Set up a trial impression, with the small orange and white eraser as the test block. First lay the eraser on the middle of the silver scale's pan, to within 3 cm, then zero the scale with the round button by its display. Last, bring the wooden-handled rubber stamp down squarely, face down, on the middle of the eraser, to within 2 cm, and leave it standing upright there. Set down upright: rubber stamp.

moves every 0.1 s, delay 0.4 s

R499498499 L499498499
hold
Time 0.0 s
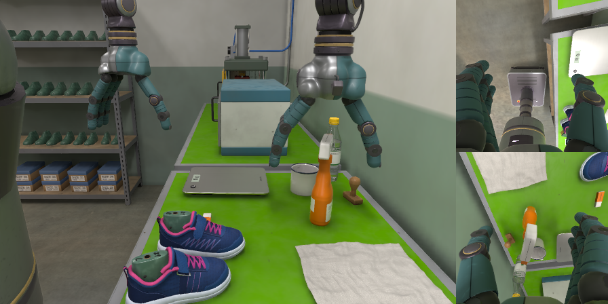C518 R557562431500600500401500516202t500381732i537616735m500616735r463616735e507388380 L418556500500600500599500484202t500620732i537383734m500383734r463383734e374388436

hold
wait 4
Ri500504499r500504499
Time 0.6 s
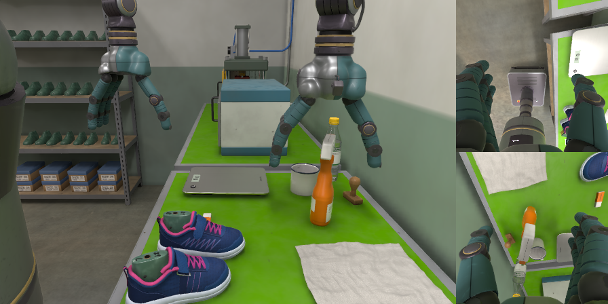C518 R557562431500600500401500516202t500381732i537616735m500616735r463616735e507388380 L418556500499600499599500484202t500620732i537383734m500383734r463383734e374388436

Ri500517493r500517493
Ri500527487r500527487
Ri500531483r500531483
Ri500522486r500522486
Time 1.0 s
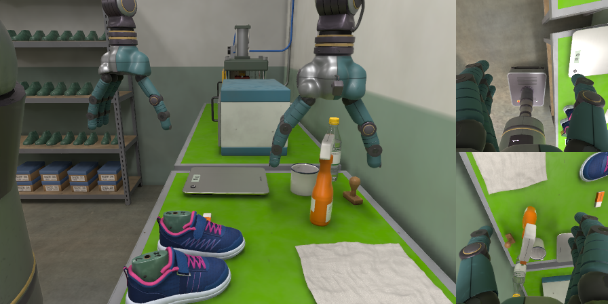C518 R557562431500600500401500516202t500381732i537617734m500616735r463617734e507388380 L418556500499600499599500484202t500620732i537383734m500383734r463383734e374388436

Ri500520485r500520485
Ri500513489r500513489
hold
Rt500501500
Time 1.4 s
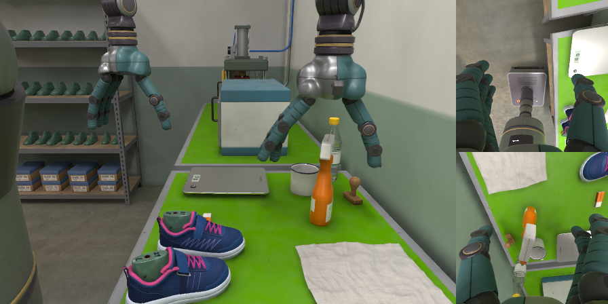C518 R557562431500600500401500516202t500381732i537651717m500616735r463651717e507388380 L418556500499600499599500484202t500620732i537383734m500383734r463383734e374388436

R495495494t500506500m500494500 L491499497
R491491485t500511500m500489500 L480499494
R486486477t500511500m500489500 L467498490
R483483472t500509499m500489499 L456497486
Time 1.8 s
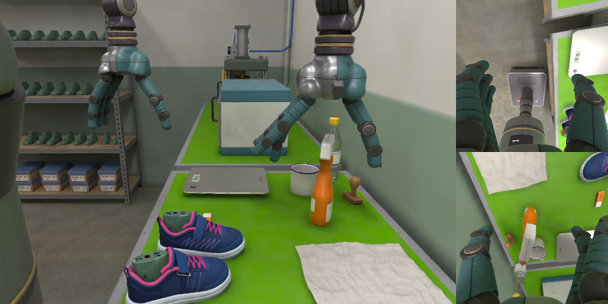C518 R557562431500600500401500516202t500381732i537660711m500616735r463660711e507388380 L418556500499600499599500484202t500620732i537383734m500383734r463383734e374388436

R483482469t500507499m500489499 L457497486
R483483469t500506500m500489500 L468498490
R483485470t500507500m500488500 L482499494
R481487472t500508500m500487500
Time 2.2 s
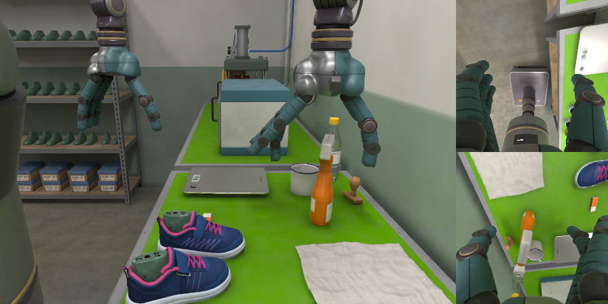C518 R552557423501600500401501516181t500393732i537659712m500602735r463659712e503381374 L405556496500600500599500483202t500620732i537383734m500383734r463383734e367383435

R476490477498499502500t500508500m500488500
R470493482496498503500t500508500m500488500
R466498489495497504500t500508500m500488500
R465503496495497505500t500509500m500488500 L498499500
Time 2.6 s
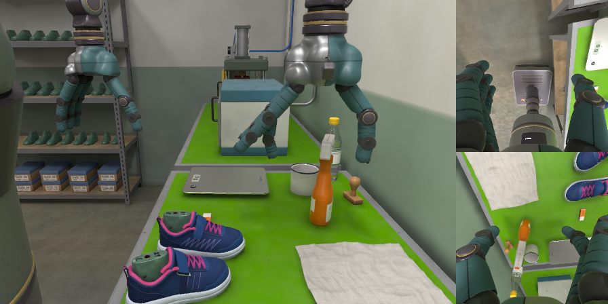C518 R545552411502600501401501516160t500401732i537659712m500589735r463659712e498375366 L396556493501600500599499484202t500620732i537383734m500383734r463383734e362380434

R465508502494497505500t500510500m500488500
R465511506495497505500t500510499m500488500
R467514509496497504500t500510499m500488500
R470516511497498503500t500511500m500488500 L499498498
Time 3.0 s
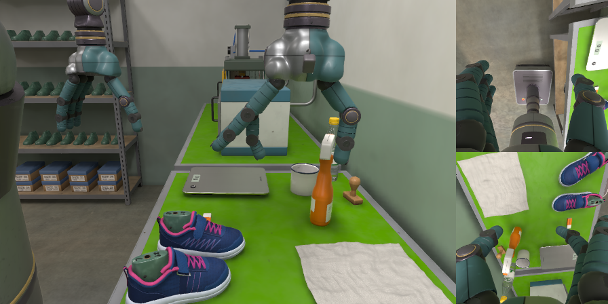C518 R532550405498600497401499513135t500410732i537659712m500573734r463659712e493370362 L396556493500600499599500484202t500620732i537383734m500383734r463383734e363380434

R472517513498499502500t500511500m500488499
R473518515499499502500t500510500m500488492
R473519516t500511500m500488485
R474519516500499501500t500512500m500489479
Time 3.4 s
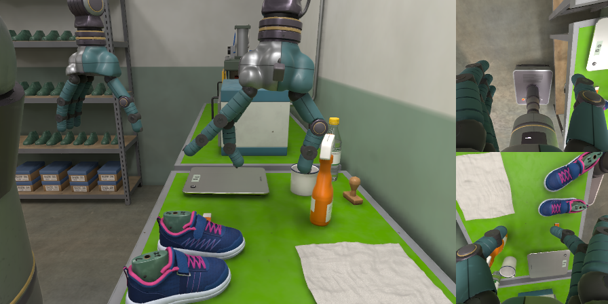C518 R518557408493599490401494509109t500421731i537659712m500558734r463659712e494372369 L396556493500600499599500484202t500620732i537383734m500383734r463383734e363380434

R475518516500499501500t500512500m500496490
R475518516499499501500t500512500m500497492
R474519516500499501500t500512495
R474519516500499501500t500512488
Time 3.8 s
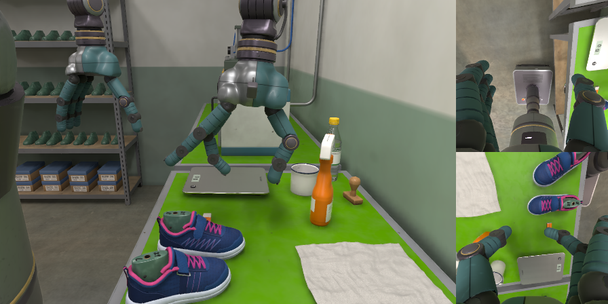C518 R505567416491599487401492508075t500436732i537659712m500539718r463659712e496379383 L396556493500600499599500484202t500620732i537383734m500383734r463383734e363380434

R475519515500499502500t500511483e497519531
R476520516500499502500t500510482e496520531
R478523514500499501500t500508497i500503497m500494498r500504497e499523529
R482527510500499501500t500497502i500505495m500501500r500506495
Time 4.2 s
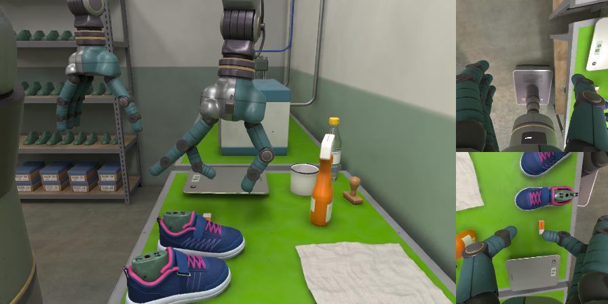C518 R494576423490598485401491507057t500451727i537659712m500536711r463659712e495386396 L396556493500600500599500484202t500620732i537383734m500383734r463383734e363380434

R489527506500499501500t500499496
R495524503t500502498i500505495m500497499r500501499
R497514500t500506499i500500499m500489496r500495504
R499504499t500500498i500507494m500501501r500502498
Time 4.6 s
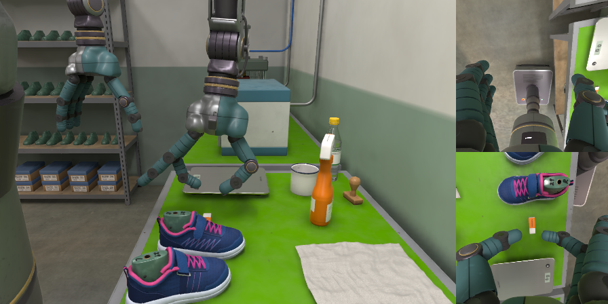C518 R485587429488598483401489506044t500461715i537657713m500533710r463662709e494396410 L396556493500600500599500484202t500620732i537383734m500383734r463383734e363380434

Ri500507494m500506502r500506495
Rt500497497i500506494r500506494
Ri500504496r500504496
hold
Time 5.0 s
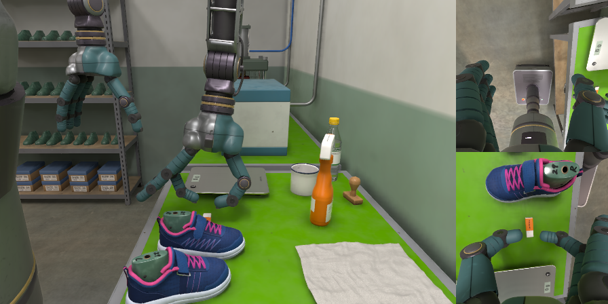C518 R484595430487598483401488505037t500464711i537655715m500529708r463657713e495402415 L396556493499600499599500484202t500620732i537383734m500383734r463383734e363380434

hold
R498497499 L498497499
Ri500501499
R499497499
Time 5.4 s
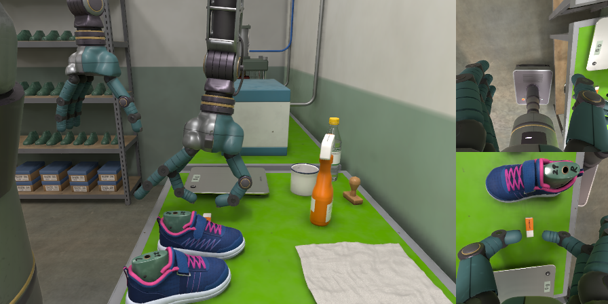C518 R484595430487598483401488505047t500461708i537663707m500536710r463664707e495402415 L396556493499600499599500484202t500620732i537383734m500383734r463383734e363380434

hold
hold
R498509500500499500500t500503500m500497500
R497520500t500505500m500495500
R498524500500499500500m500495500
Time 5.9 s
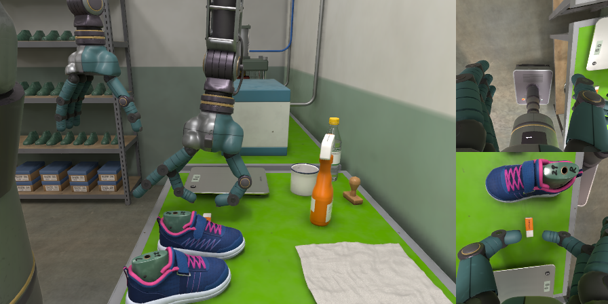C518 R484594430487598483401488505047t500461708i537664706m500536710r463664707e495402414 L396556493500600499599500484202t500620732i537383734m500383734r463383734e362380434

R499521500t500504500m500496500
R498515499t500501499i500498502m500498499r500498501
R498509498t500501500i500500501m500499500r500501500
R499503499t500499500m500498500r500501500
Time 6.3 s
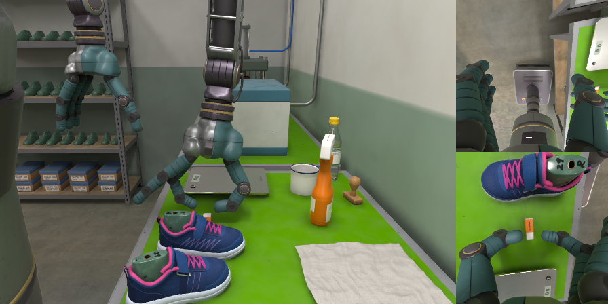C518 R484602430487598483401488504039t500465708i537664706m500532710r463664707e496409419 L396556493500600499599500484202t500620732i537383734m500383734r463383734e362380434

Rt500502499i500495504m500494498r500495504
Rt500505498i500491508m500490496r500490508
Ri500487510m500493497r500486512
Rt500505499i500490508m500494498r500492506
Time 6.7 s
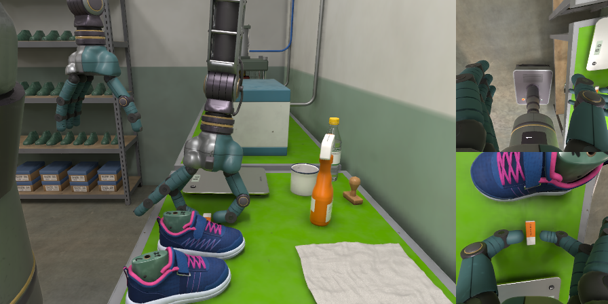C518 R484607430487598483401488504035t500467707i537664707m500530710r463664706e497413421 L396556493499600499599500484202t500620732i537383734m500383734r463383734e362380434

Rt500505499i500491506m500495499r500495504
Rt500501502i500515488m500500504r500516486
Rt500503502m500500504
Rt500503502m500499503
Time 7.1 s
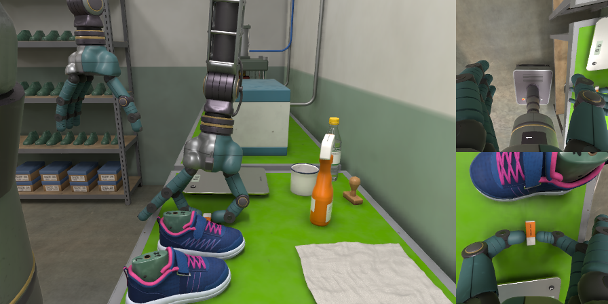C518 R484607430487598483401488504022t500471706i537649719m500521707r463648720e496413422 L396556493499600499599500484202t500620732i537383734m500383734r463383734e362380434

Rt500505501m500496501
Rt500501500i500501499m500499500r500501499
Rt500502498i500498502m500496497r500496504
Ri500495505r500494505
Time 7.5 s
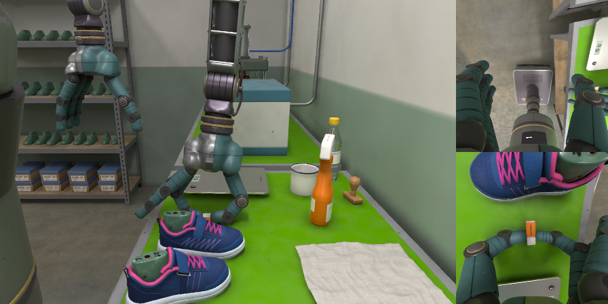C518 R484607430487598483401488504017t500474708i537663708m500520710r463662708e497413421 L396556493499600499599500484202t500620732i537383734m500383734r463383734e362380434

Rt500503499i500494506m500495498r500492507
Ri500494505r500491507
Rr500492506
Ri500499501r500493505
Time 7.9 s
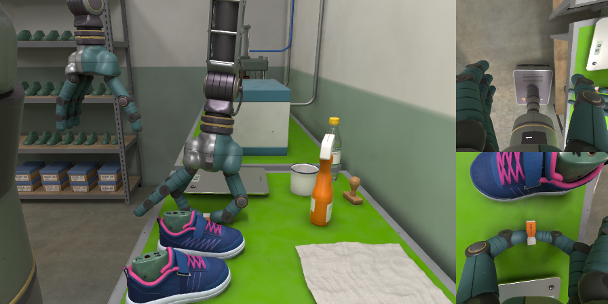C518 R484607430487598483401488504015t500475707i537662709m500518710r463660710e497413421 L396556493499600499599500484202t500620732i537383734m500383734r463383734e362380434

hold
hold
hold
R499497499
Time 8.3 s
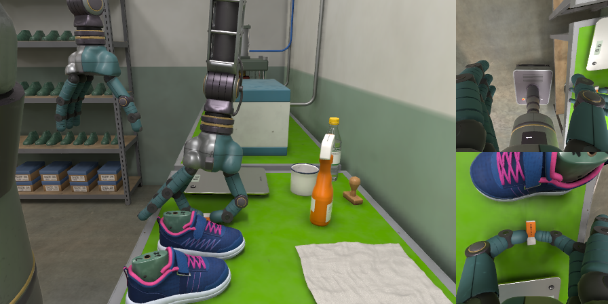C518 R484607430487598483401488504015t500475708i537653717m500518710r463651717e497413421 L396556493499600499599500484202t500620732i537383734m500383734r463383734e362380434

R499496499
R499494500
R499486500t500504498i500499500r500498501
R499476502500501500500i500498501m500495498r500496503
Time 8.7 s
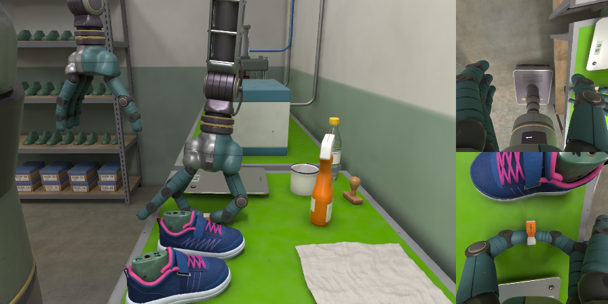C518 R484607430487598483401488504015t500475708i537655715m500518710r463649719e497413421 L396556493499600499599500484202t500620732i537383734m500383734r463383734e362380434

R502470511500504500500t500504498i500498501m500494497r500495504
R505469521500507500500t500505498i500501499m500493497r500493504
R509477534499510501500i500502498m500492496r500493504
R511488544499513501500i500502498m500491496r500493504e505509502
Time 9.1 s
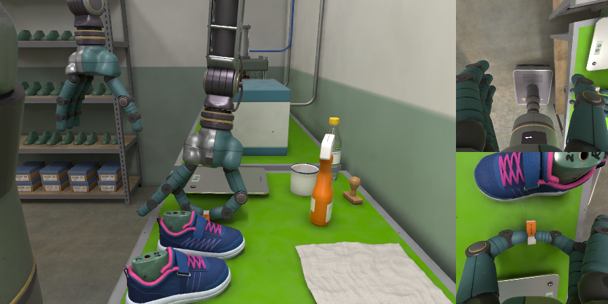C518 R484603431487598483401488504014t500476708i537652717m500518711r463647719e496410420 L396556493499600499599500484202t500620732i537383734m500383734r463383734e362380434

R513496548500515501500t500506497i500502498m500490495r500493504e505516508
R512498548501515501500t500507497i500503498m500489495r500493504e505519510
R512498547501515501500i500504497m500489494r500492504e504519511
R512498548501515501500i500504497r500493503
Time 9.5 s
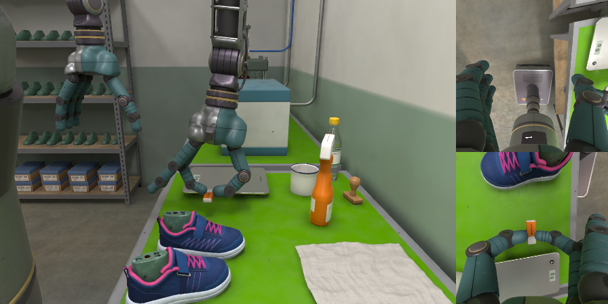C518 R487592445485598485403488519014t500476708i537642724m500518711r463639725e496404415 L396556493500600499599500484202t500620732i537383734m500383734r463383734e362380434

R512498548502514500500t500507496i500503498m500488494r500494503
R512498548502514500500
R512498548502515500500
R512500545502514500500i500503498r500498501
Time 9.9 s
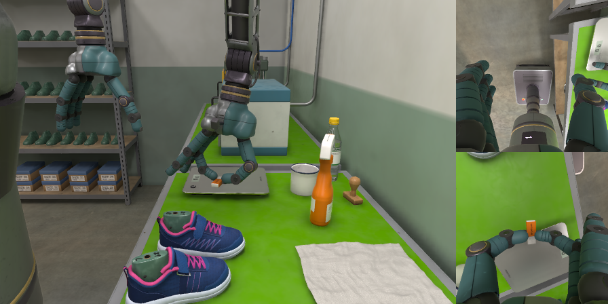C518 R492592463480597488409486538013t500477708i537640726m500518711r463630729e498409418 L396556493500600499599500484202t500620732i537383734m500383734r463383734e362380434

R509509536502511499500
R506517526502508499500
R502520513
R501518504503501499500
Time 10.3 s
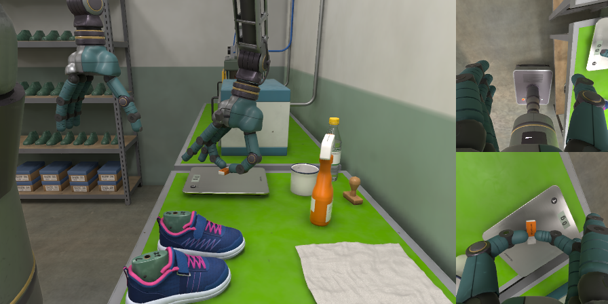C518 R498592485477597493420485558013t500477708i537640726m500518711r463626732e498418423 L396556493500600500599500484202t500620732i537383734m500383734r463383734e362380434

R499513499
R499507498
R499502499501500499500
R499502499
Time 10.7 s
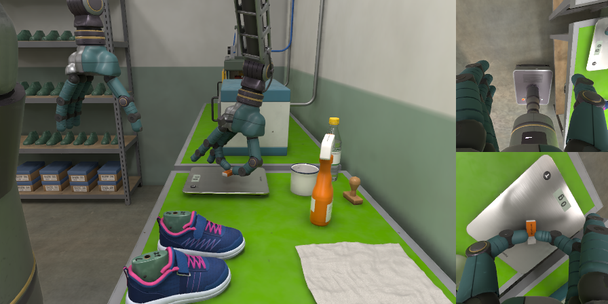C518 R500600495476597495426485565013t500477708i537640726m500518711r463625732e498430429 L396556493500600499599500484202t500620732i537383734m500383734r463383734e362380434

hold
hold
R499501499t500505498i500502499m500491496
R499499499t500502499i500501500m500497499
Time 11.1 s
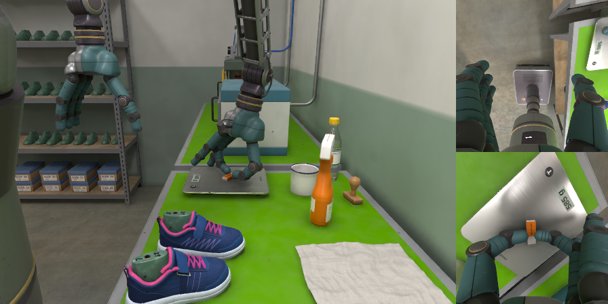C518 R500602495477597497426484565014t500476708i537640726m500518711r463625732e499431429 L396556493500600499599500484202t500620732i537383734m500383734r463383734e362380434

Rt500499500m500501500
Rt500498500
Rt500497500i500502499m500503500
R499499498t500497500m500503500
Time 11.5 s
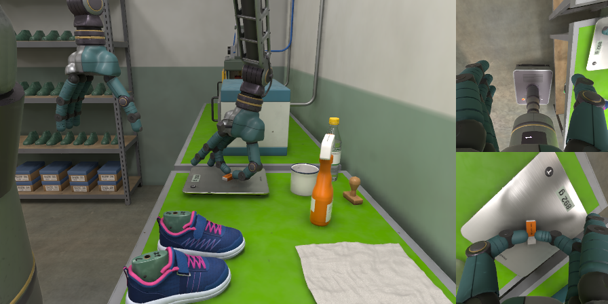C518 R500602495477597497426484565014t500476708i537641725m500518711r463625732e498431429 L396556493499600499599500484202t500620732i537383734m500383734r463383734e362380434

Rt500495500i500509494m500508500r500507496
Ri500510493r500511495
Rt500498500i500517487r500530482
Ri500515489r500527483
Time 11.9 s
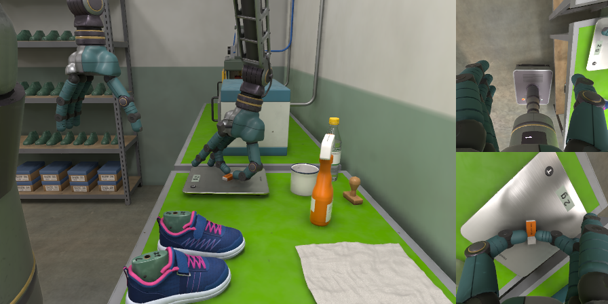C518 R500602495477597497426484565019t500474708i537637728m500520711r463625732e498431429 L396556493499600499599500484202t500620732i537383734m500383734r463383734e362380434

Ri500522482r500521485
R499496499t500498500m500502500r500511491
R499487499t500493500m500507500
R498476499t500498500i500509492m500502500r500504497
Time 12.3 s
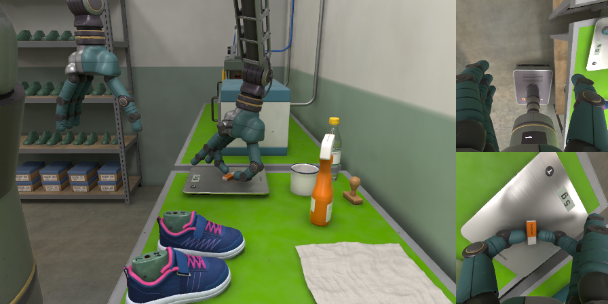C518 R501602495477597497426484565028t500470708i537646722m500527711r463652717e499431429 L396556493499600499599500484202t500620732i537383734m500383734r463383734e362380434

R496465499500501500500t500494500m500506499
R490462498501503499500t500492505i500504496m500509507
R474471495502506498500t500488515i500506494m500509515
R457484491504510497500t500482523m500517522
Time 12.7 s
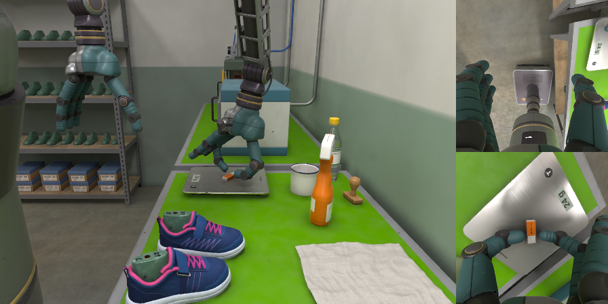C518 R500598495477597497426484565037t500467708i537657713m500531711r463663708e498427428 L396556493499600499599500484202t500620732i537383734m500383734r463383734e362380434

R448492489505512497500t500483518i500507494m500515515r500501499
R448493489505512497500
R449492489504512497500i500506494m500504502 L499498499
R453494490504511497500t500497501i500503497r500502498
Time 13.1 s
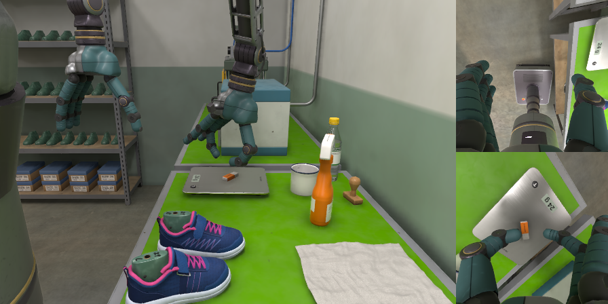C518 R490586493480598504432483572063t500453722i537657713m500545727r463663708e492411424 L396556493499600499599500484202t500620732i537383734m500383734r463383734e362380434

R466500493503508497500t500500499i500503497
R481506495501506498500i500506495
R492506498500503500500r500503497
Ri500503497
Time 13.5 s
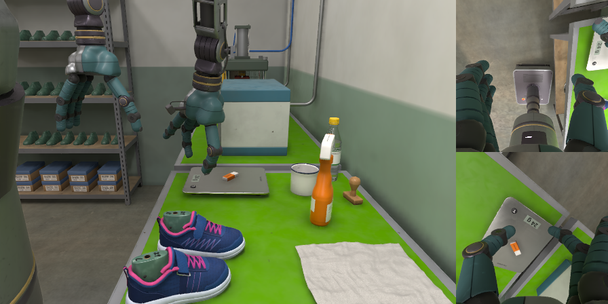C518 R468584489487598516447479582086t500441733i537660710m500555734r463662708e478399425 L396556493499600499599500484202t500620732i537383734m500383734r463383734e363380434

hold
R499497499 L499498499
hold
hold
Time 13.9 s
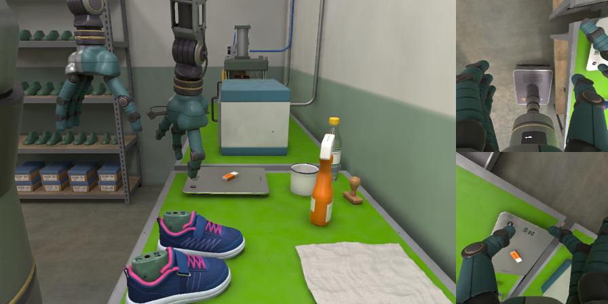C518 R464586488490598518452479585085t500442732i537665706m500555735r463662709e473399428 L396556493499600499599500484202t500620732i537383734m500383734r463383734e363380434

R498498499
hold
hold
hold
R498507500
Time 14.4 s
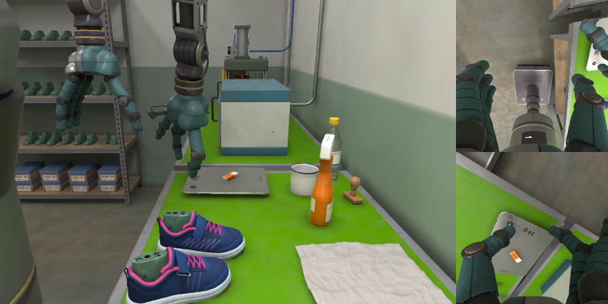C518 R464586488489598518451479585085t500442732i537665706m500555735r463662709e473399428 L396556493499600499599500484202t500620732i537383734m500383734r463383734e362380434

R498515500
R499516500
R499512499
R499508498
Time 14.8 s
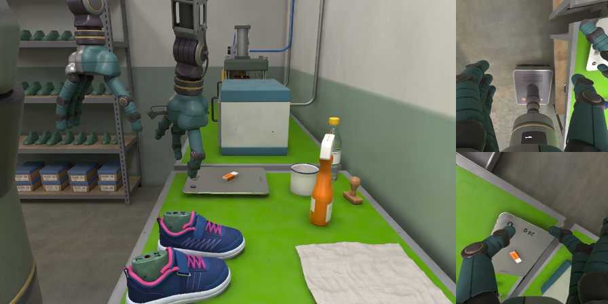C518 R463587488489598518451479585085t500442732i537665706m500555735r463662709e474400429 L396556493499600499599500484202t500620732i537383734m500383734r463383734e363380434

R499507498
hold
R499504500
hold
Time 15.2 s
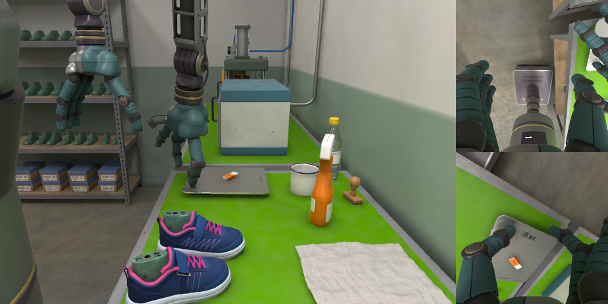C518 R463594488489598517451480585085t500443732i537665706m500555735r463661709e474405432 L396556493499600499599500484202t500620732i537383734m500383734r463383734e363380434

Rt500497501
R498502500
R499495500t500496502
R499486500
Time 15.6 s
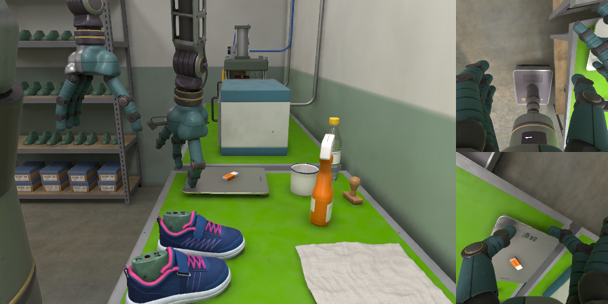C518 R463594488490598516451481585083t500444731i537665706m500555735r463661709e473405433 L396556493500600499599500484202t500620732i537383734m500383734r463383734e363380434

R499474499
R498467498t500501500
R498471499t500502499 L498498498
R499480500
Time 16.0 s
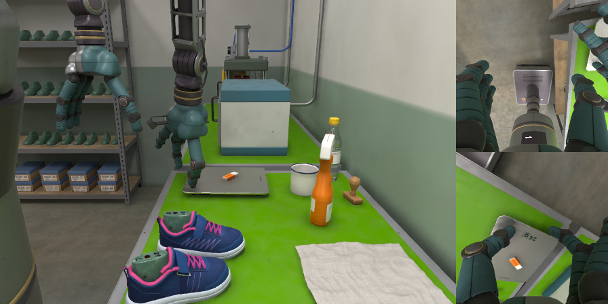C518 R463592489490598517451480585087t500441733i537665706m500555735r463661709e473403431 L396556493499600499599500484202t500620732i537383734m500383734r463383734e363380434

R499490500
hold
hold
hold
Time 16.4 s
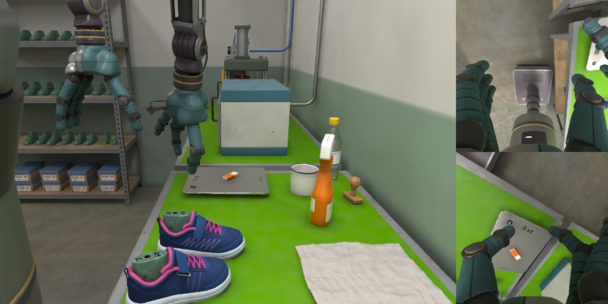C518 R463581488489598518451479585086t500442732i537665706m500555735r463661709e472395425 L396556493499600499599500484202t500620732i537383734m500383734r463383734e363380434

Rt500499500i500499501
Rt500491503i500493506m500509502r500498502
Rt500473506i500479516m500529505r500482513
Rt500452503i500464523m500540503r500470520
Rt500452498i500468519m500548497r500464519
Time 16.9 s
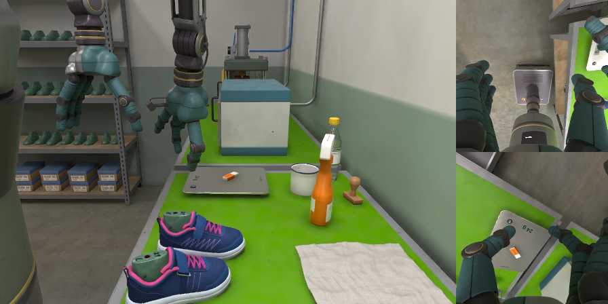C518 R463580489489598518451479585085t500442732i537665706m500555735r463661709e472394425 L396556493499600499599500484202t500620732i537383734m500383734r463383734e363380434

Rt500465494i500475512m500533495
Ri500486506m500518496r500490502
Rt500494498r500497500
Rt500495499
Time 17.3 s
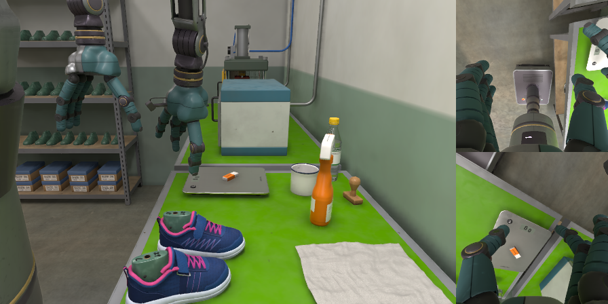C518 R463580489489598518451479585155t500407738i537636726m500590739r463633730e472394425 L396556493499600499599500484202t500620732i537383734m500383734r463383734e363380434

R499498499t500498499i500498500m500500499
R505494499500501499500t500509499i500493500m500494500r500494500
R515488500499502499500t500511500i500488500m500489500r500488500e495496499
R526481500498503499500t500510500i500489500m500488500r500489500e497492495
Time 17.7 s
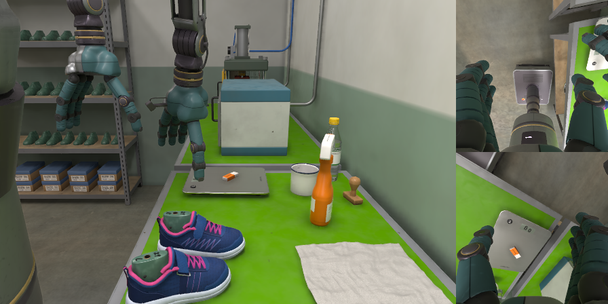C518 R463580489489598518451479585202t500384733i537618734m500616735r463618735e472394425 L396556493499600499599500484202t500620732i537383734m500383734r463383734e363380434

R535475501497504498500t500508500i500489500m500489500r500490500e499491493
R541473501496505497500i500489500m500489500r500490500e499491492
R541473501496506497500t500505499i500489499m500489499r500490499e498493494
R540473501496506497500t500506499i500489499m500489499r500490499e498494496
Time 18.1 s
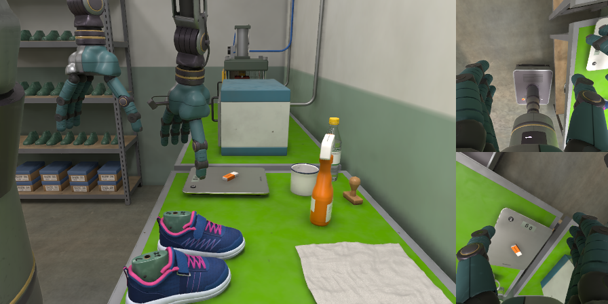C518 R468578489490598517453480586187t500391732i537607735m500606735r463607735e471391423 L396556493499600499599500484202t500620732i537383734m500383734r463383734e363380434

R540472502496505497500t500507500i500489500m500488500r500490500e497496498
R540472502496505497500t500508500i500487500m500487500r500488500
R540473501496506497500t500509500i500487501m500486501r500488500
R541473501496506496500t500510500i500488500m500487500r500489500
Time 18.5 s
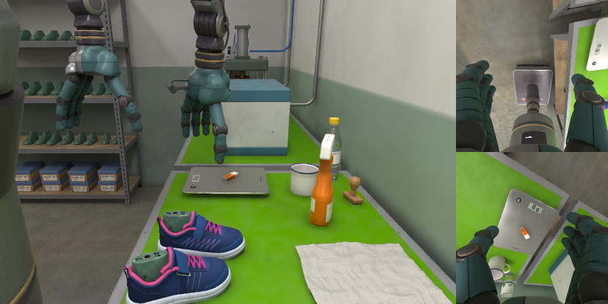C518 R483568489494599513458485590168t500398732i537594735m500594735r463595735e472388419 L396556493499600499599500484202t500620732i537383734m500383734r463383734e363380434

R541474501497505496500t500510500i500488500m500487500r500488500
R541475499497505497500t500510500i500488500m500488500r500488500
R543476497496506497500t500511500i500488500m500488500r500488500
R543478495496506496500t500512500i500488500m500488500r500488500
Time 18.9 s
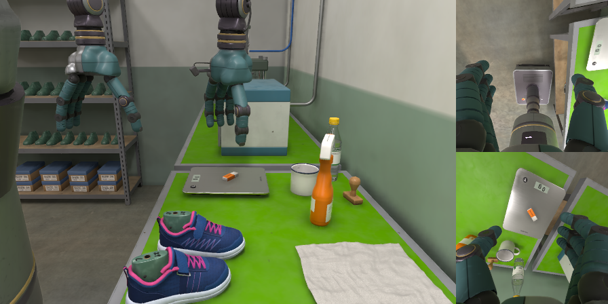C518 R502556489498600508466492594143t500407732i537579735m500578734r463581735e472385416 L396556493500600499599500484202t500620732i537383734m500383734r463383734e363380434

R543481493496506496500t500512500i500488500m500488500r500488500
R544484490497505496500t500511500i500488500m500488500r500488500
R545486489497505497500t500511500i500488500m500488500r500488500
R545489486496506497500t500511500i500488500m500488500r500488500e509516509
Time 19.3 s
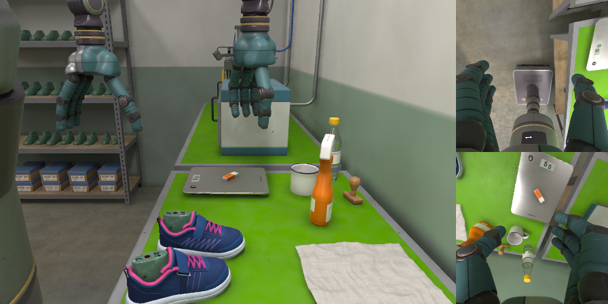C518 R523545489502600502474499597112t500420732i537562735m500560734r463565735e475386415 L396556493500600499599500484202t500620732i537383734m500383734r463383734e362380434

R544492484496506496500t500512500i500489500m500495500r500488500e509517510
R543494483497505496500t500512500i500495500m500495500r500495500e512516508
R543495482497505496500t500512500i500497500r500495500
R543496480497505497500t500512500r500497500
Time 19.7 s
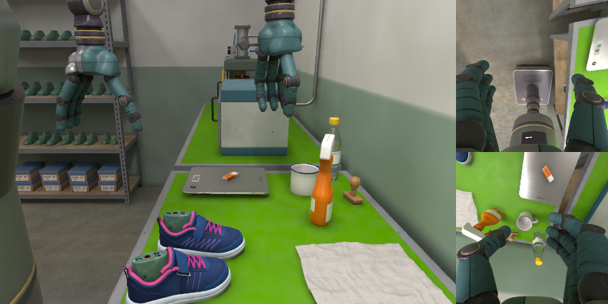C518 R543538484506600496483505598084t500433732i537548735m500545735r463550735e479390416 L396556493500600499599500484202t500620732i537383734m500383734r463383734e362380434

R543497480497505497500t500513500r500497500
R542504481497505496500t500502499i500498500m500499500r500498500
R538513483497505496500t500504498i500497499m500497499r500496499
R530524486498503497500t500501500i500499500m500501500r500499500
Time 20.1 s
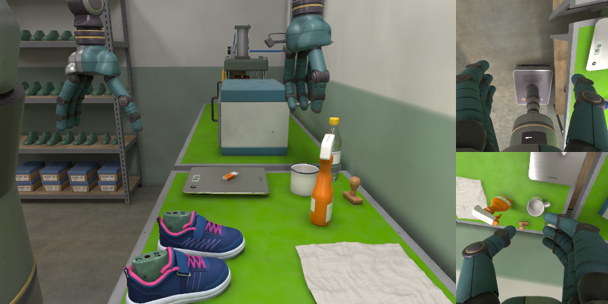C518 R563537477509599490491511599064t500447732i537540735m500539734r463541735e486396417 L396556493500600499599500484202t500620732i537383734m500383734r463383734e362380434

R522533490499502498500t500506500i500499500m500499500r500499500
R513539493t500509499i500497500m500497500r500498500
R507541495t500501500i500501500m500501500r500501500
R504540496t500500501
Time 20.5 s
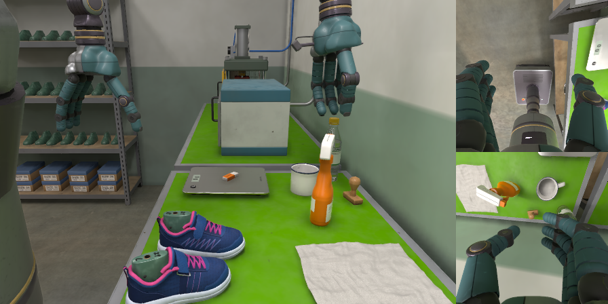C518 R581541469511598484499517599055t500455731i537538734m500537734r463537734e494407420 L396556493500600500599500484202t500620732i537383734m500383734r463383734e362380434

R504538496
R503533496
R502526496e503520506
R499515497
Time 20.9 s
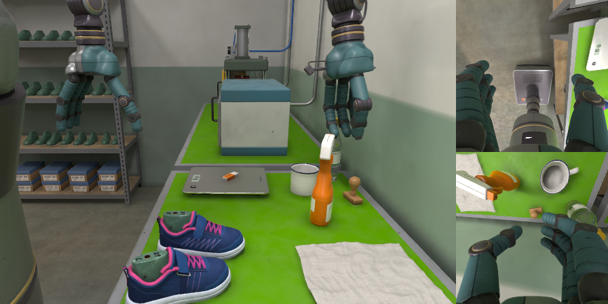C518 R587559466510598482501518598049t500460731i537537734m500537734r463537734e500420423 L396556493500600499599500484202t500620732i537383734m500383734r463383734e362380434

hold
hold
R499497500
hold
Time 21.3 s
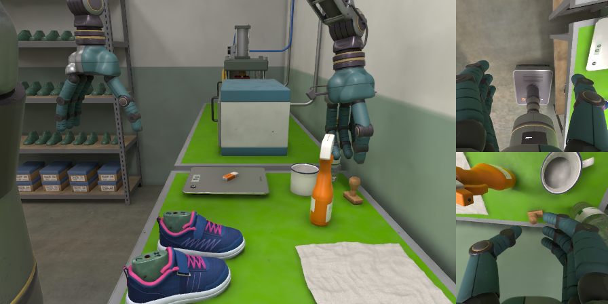C518 R589572464511598482501518598052t500459732i537538734m500539734r463538734e502427424 L396556493500600499599500484202t500620732i537383734m500383734r463383734e362380434

hold
hold
R500506498t500501499
R502516497i500499500m500499500r500499500
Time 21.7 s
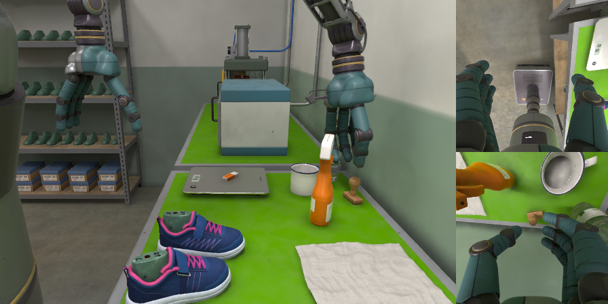C518 R589573464512598483501517599052t500459732i537538734m500539734r463538734e502427425 L396556493500600499599500484202t500620732i537383734m500383734r463383734e362380434

R503524495
R504525495
R502522495501500499500
R501516495t500502500i500498500m500498500r500498500
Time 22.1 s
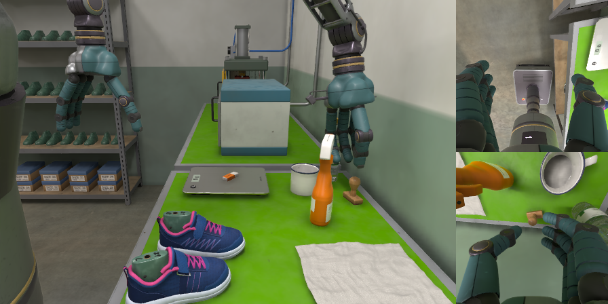C518 R590576464512598483501517599051t500459732i537538734m500539734r463538734e503430425 L396556493500600499599500484202t500620732i537383734m500383734r463383734e362380434

R500510496t500507500i500492500m500493500r500492500
R500505498t500511500i500488500m500489500r500488500
R499502499t500511500i500489500m500489500r500489500
R499500499t500501500i500499500m500499500r500499500
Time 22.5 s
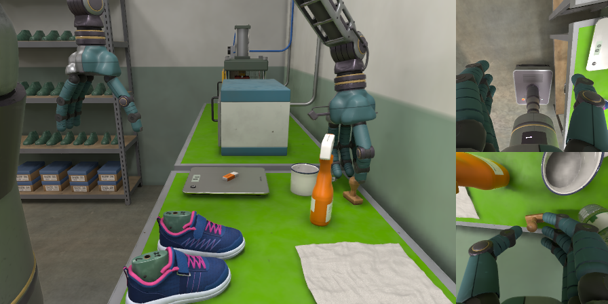C518 R591587463511598483501517598050t500460731i537538734m500538734r463537734e505438426 L396556493499600499599500484202t500620732i537383734m500383734r463383734e362380434

R499499499t500504499i500498499m500498499r500498499
R499499499t500507498i500497499m500497499r500497499
Rt500509498i500495499m500495499r500495499
hold
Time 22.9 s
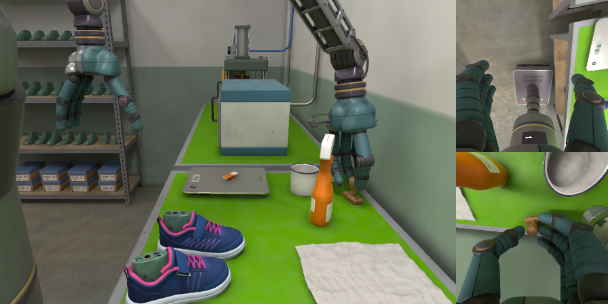C518 R592590462512598483501517599029t500470731i537526734m500527734r463526734e506439426 L396556493500600499599500484202t500620732i537383734m500383734r463383734e362380434

R498498499m500494499
Ri500498500r500498500
hold
R499494499m500493499
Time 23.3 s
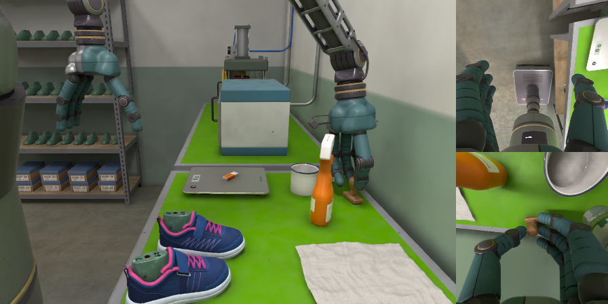C518 R592590462512598483501517599026t500473731i537523734m500528734r463523733e506439426 L396556493499600499599500484202t500620732i537383734m500383734r463383734e362380434

R499489499t500505499i500499500r500499500
R499478499m500492498
R498468499t500506499i500499500r500499500
R497460501t500506498i500499500m500491497r500499500
R493457503499501500500
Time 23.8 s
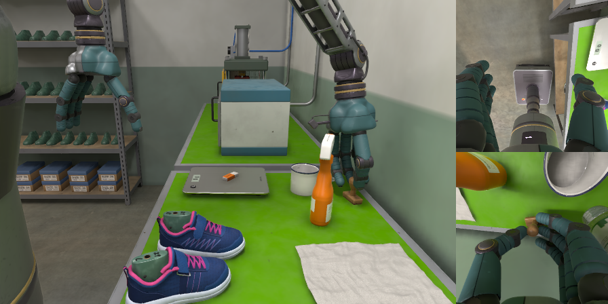C518 R592590462512598483501517599026t500474731i537521733m500528735r463521733e506438425 L396556493499600499599500484202t500620732i537383734m500383734r463383734e362380434

R486455509499502500500t500505499m500492498
R478455514499503501500t500504499m500493498
R472457517499505501500t500503499r500501500e480482508
R468461517499506501500t500502499i500501500
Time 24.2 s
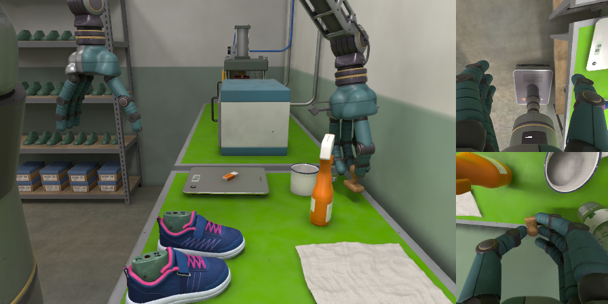C518 R591576462513598484501516599026t500474731i537520733m500528735r463520733e502426423 L396556493499600499599500484202t500620732i537383734m500383734r463383734e362380434

R462469519499507500500m500494498
R457476518498509500500t500502500r500501501
R453485518498511501500t500503499m500493498
R451491517499512501500t500504499
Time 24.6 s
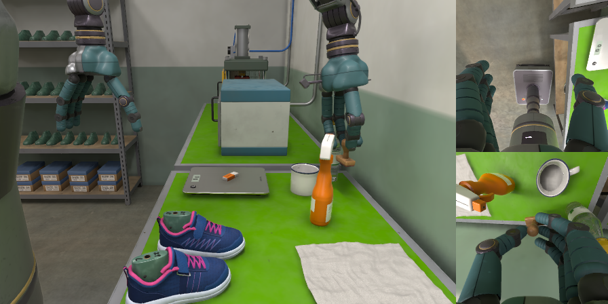C518 R581558469512598484506516599026t500474732i537520733m500528735r463520733e493413424 L396556493499600499599500484202t500620732i537383734m500383734r463383734e362380434

R450496516499512501500
R450496516499512501500t500504499m500494499
R450497516499513501500t500503499m500495499e475503516
R450499515499513501500i500501501
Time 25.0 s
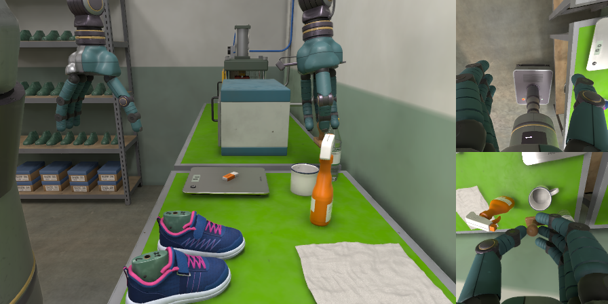C518 R563550477509598482520516597026t500473732i537521733m500527735r463522734e482406428 L396556493499600499599500484202t500620732i537383734m500383734r463383734e363380434

R450504514499513501500t500502499
R451509513500513501500
R453516511500513501500t500501500m500495499r500501500
R455519510500514501500m500496499
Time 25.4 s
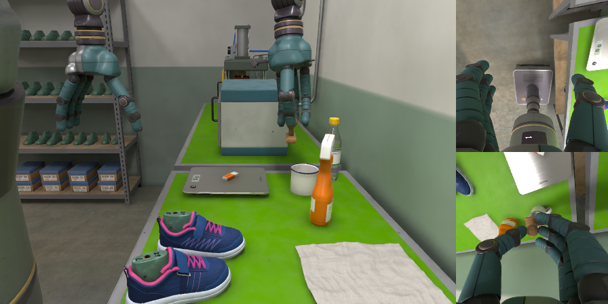C518 R541550484506598480539516591026t500473732i537521733m500527735r463522734e470403433 L396556493499600499599500484202t500620732i537383734m500383734r463383734e363380434

R456523509500514501500
R458526509500513501500t500502499
R463529507500513501500i500501500e486522517
R469531505501513501500m500497499
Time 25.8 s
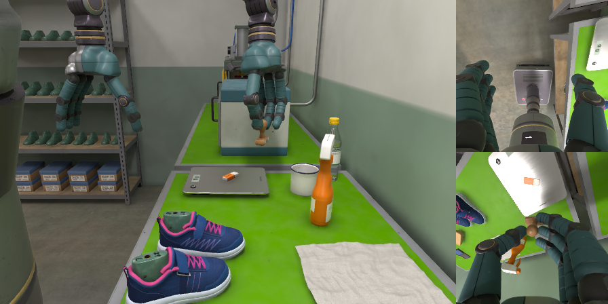C518 R520556490502598479557516581027t500472732i537522734m500527735r463522734e460405438 L396556493499600499599500484202t500620732i537383734m500383734r463383734e363380434

R482527502501511501500
R493520500501507501500t500503499m500496498
R499510499t500504499i500499500r500499500
R499502498501501500500m500495499
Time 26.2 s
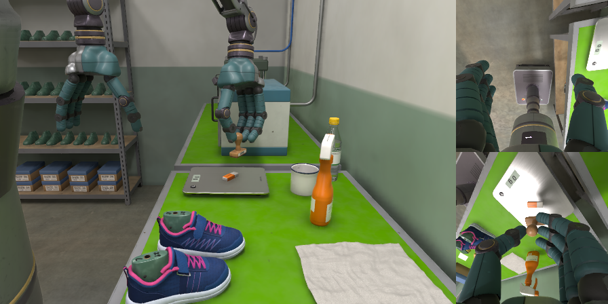C518 R505567494497598479571517569027t500472732i537522734m500527735r463522734e455410443 L396556493500600499599500484202t500620732i537383734m500383734r463383734e363380434

Rt500505499m500495499
R498496500
R499498500t500503499m500495498
R501505500500501501500t500502499r500501500
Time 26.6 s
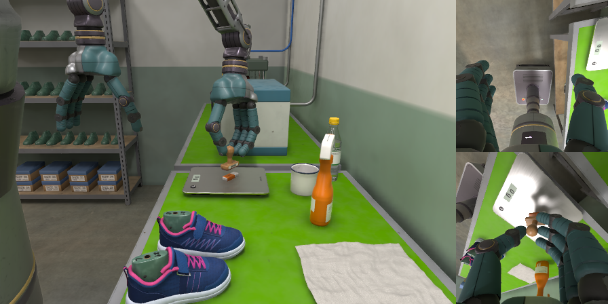C518 R500577494494598479578517560027t500472732i537522734m500527735r463522734e454416447 L396556493499600499599500484202t500620732i537383734m500383734r463383734e363380434

R501511499499501502500t500501499i500501500m500496499
R501511499
R500508500
R499506500501501500500t500503499i500499500m500495499r500499500
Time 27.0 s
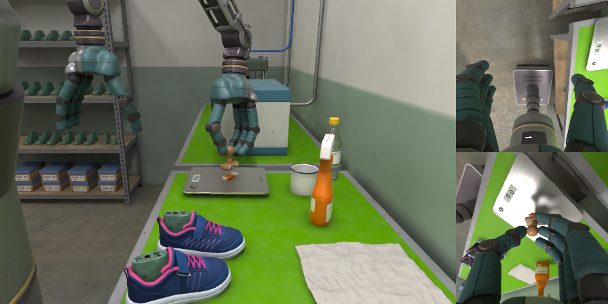C518 R500577495494598480578517560026t500473732i537522734m500527735r463522734e454416446 L396556493500600499599500484202t500620732i537383734m500383734r463383734e363380434

R499504499t500505498m500494498
R499502499i500498499
R499500499
Rt500505499
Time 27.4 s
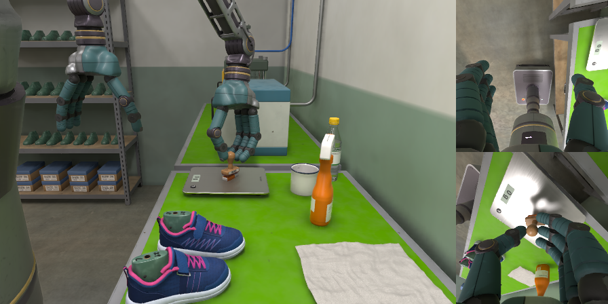C518 R501582495492597479578519559027t500472732i537523734m500527735r463522734e457422448 L396556493499600499599500484202t500620732i537383734m500383734r463383734e363380434

Rt500506499r500499499
Rt500505499m500496499
R500498499t500502499m500498499r500499500
Rt500499500m500501500r500501501
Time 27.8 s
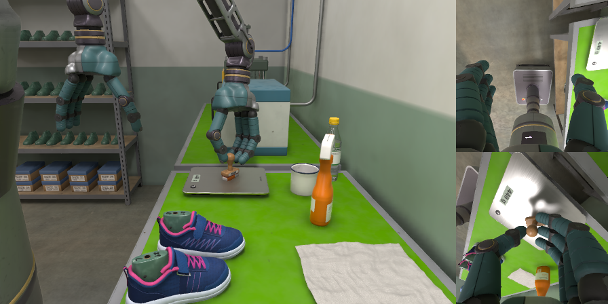C518 R501583495492597479579519558026t500473731i537521734m500526735r463521734e457422448 L396556493500600499599500484202t500620732i537383734m500383734r463383734e363380434

R499498499i500501500r500502501
Rt500498500i500503500m500501500r500503500
Rt500497500i500504500m500502500r500504500
Rt500494500i500507500m500505500r500507500
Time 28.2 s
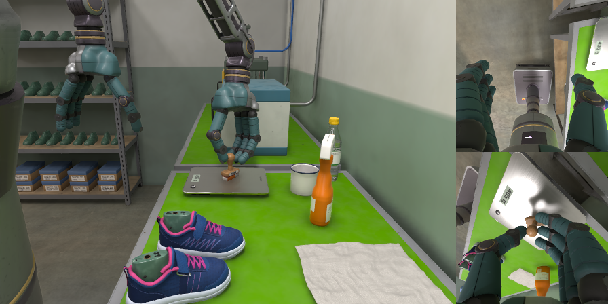C518 R501583495492598479579519558027t500472732i537521733m500527735r463521734e457422448 L396556493499600499599500484202t500620732i537383734m500383734r463383734e363380434

Rt500489500i500513501m500510500r500514501
Rt500488500i500515501m500511499r500515500
hold
Rm500503500
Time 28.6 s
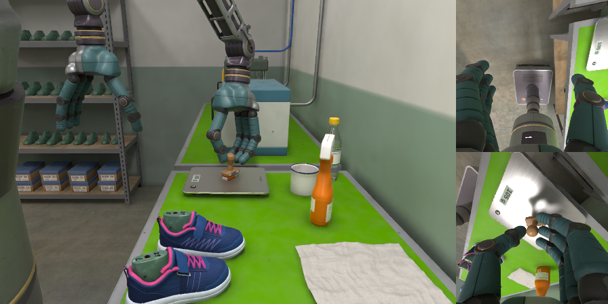C518 R501583495492598479579519558031t500470732i537524733m500529735r463524734e457422448 L396556493499600499599500484202t500620732i537383734m500383734r463383734e363380434

hold
R499496499i500501500
R499489499
R499481499
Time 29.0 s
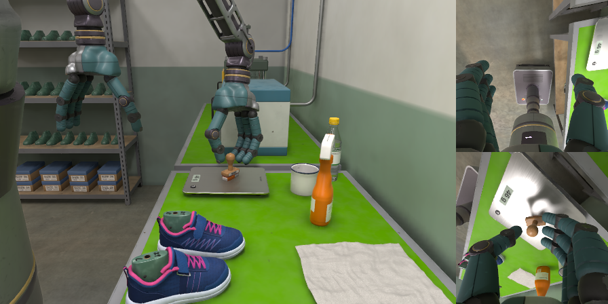C518 R501583495492598479579519558054t500458732i537539734m500540734r463539734e457422448 L396556493499600499599500484202t500620732i537383734m500383734r463383734e363380434

R499474499
R499470499
R500465502
R500462504
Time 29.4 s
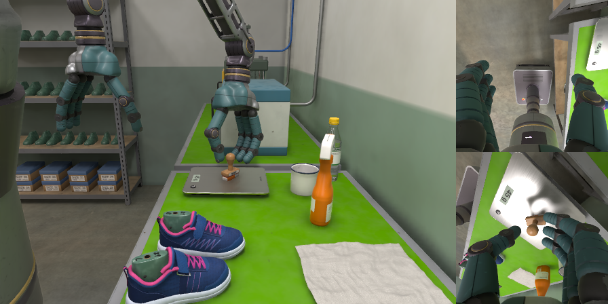C518 R501582495492598479579519558055t500457732i537540735m500540735r463540734e457421448 L396556493499600499599500484202t500620732i537383734m500383734r463383734e363380434

R501459505e495490496
R501459505
R501467504
R500478502
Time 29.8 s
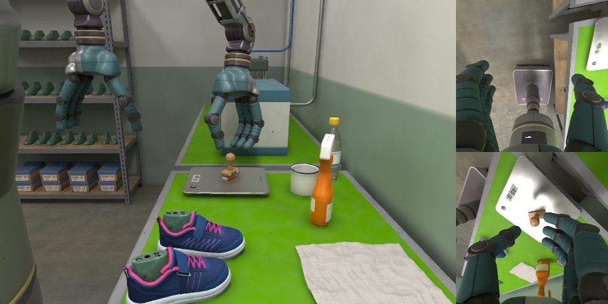C518 R501570495492598480579518558055t500457732i537540735m500540735r463540734e456412444 L396556493499600499599500484202t500620732i537383734m500383734r463383734e363380434

R500489500
R499496500
hold
hold
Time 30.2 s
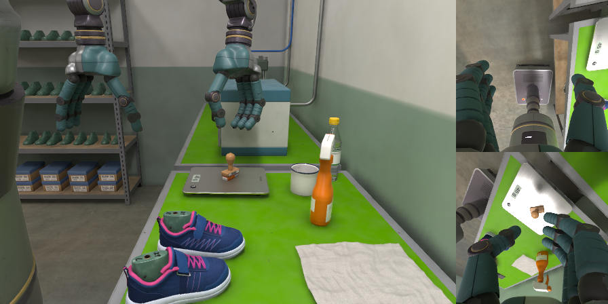C518 R502552498492598480579518558055t500457732i537540735m500540735r463540734e454404440 L396556493499600499599500484202t500620732i537383734m500383734r463383734e363380434

hold
hold
hold
R499498499
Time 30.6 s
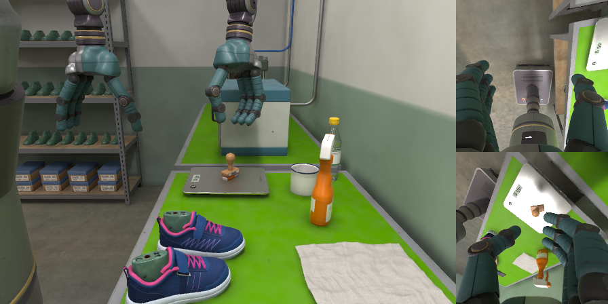C518 R502551498492598479579519558055t500457732i537540735m500540735r463540734e454404440 L396556493499600499599500484202t500620732i537383734m500383734r463383734e363380434

hold
hold
hold
hold
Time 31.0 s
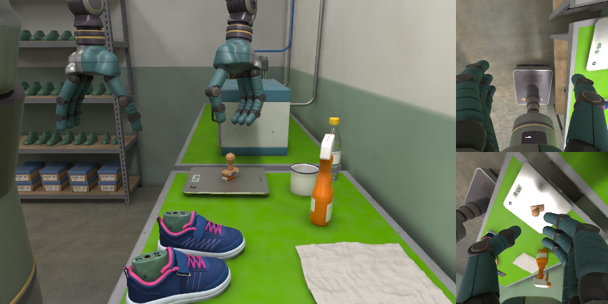C518 R502551498492598479579519558055t500457732i537540735m500540735r463540734e454404440 L396556493499600499599500484202t500620732i537383734m500383734r463383734e363380434

hold
hold
hold
hold
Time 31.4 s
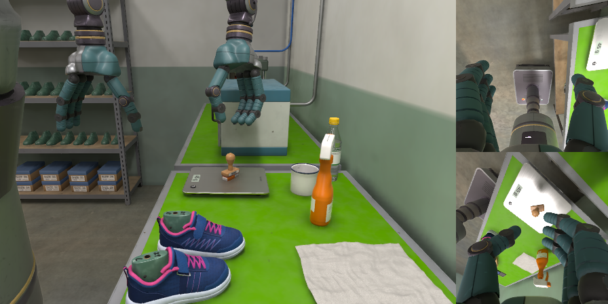C518 R502551498492598479579519558055t500457732i537540735m500540735r463540734e454404440 L396556493499600499599500484202t500620732i537383734m500383734r463383734e363380434

done
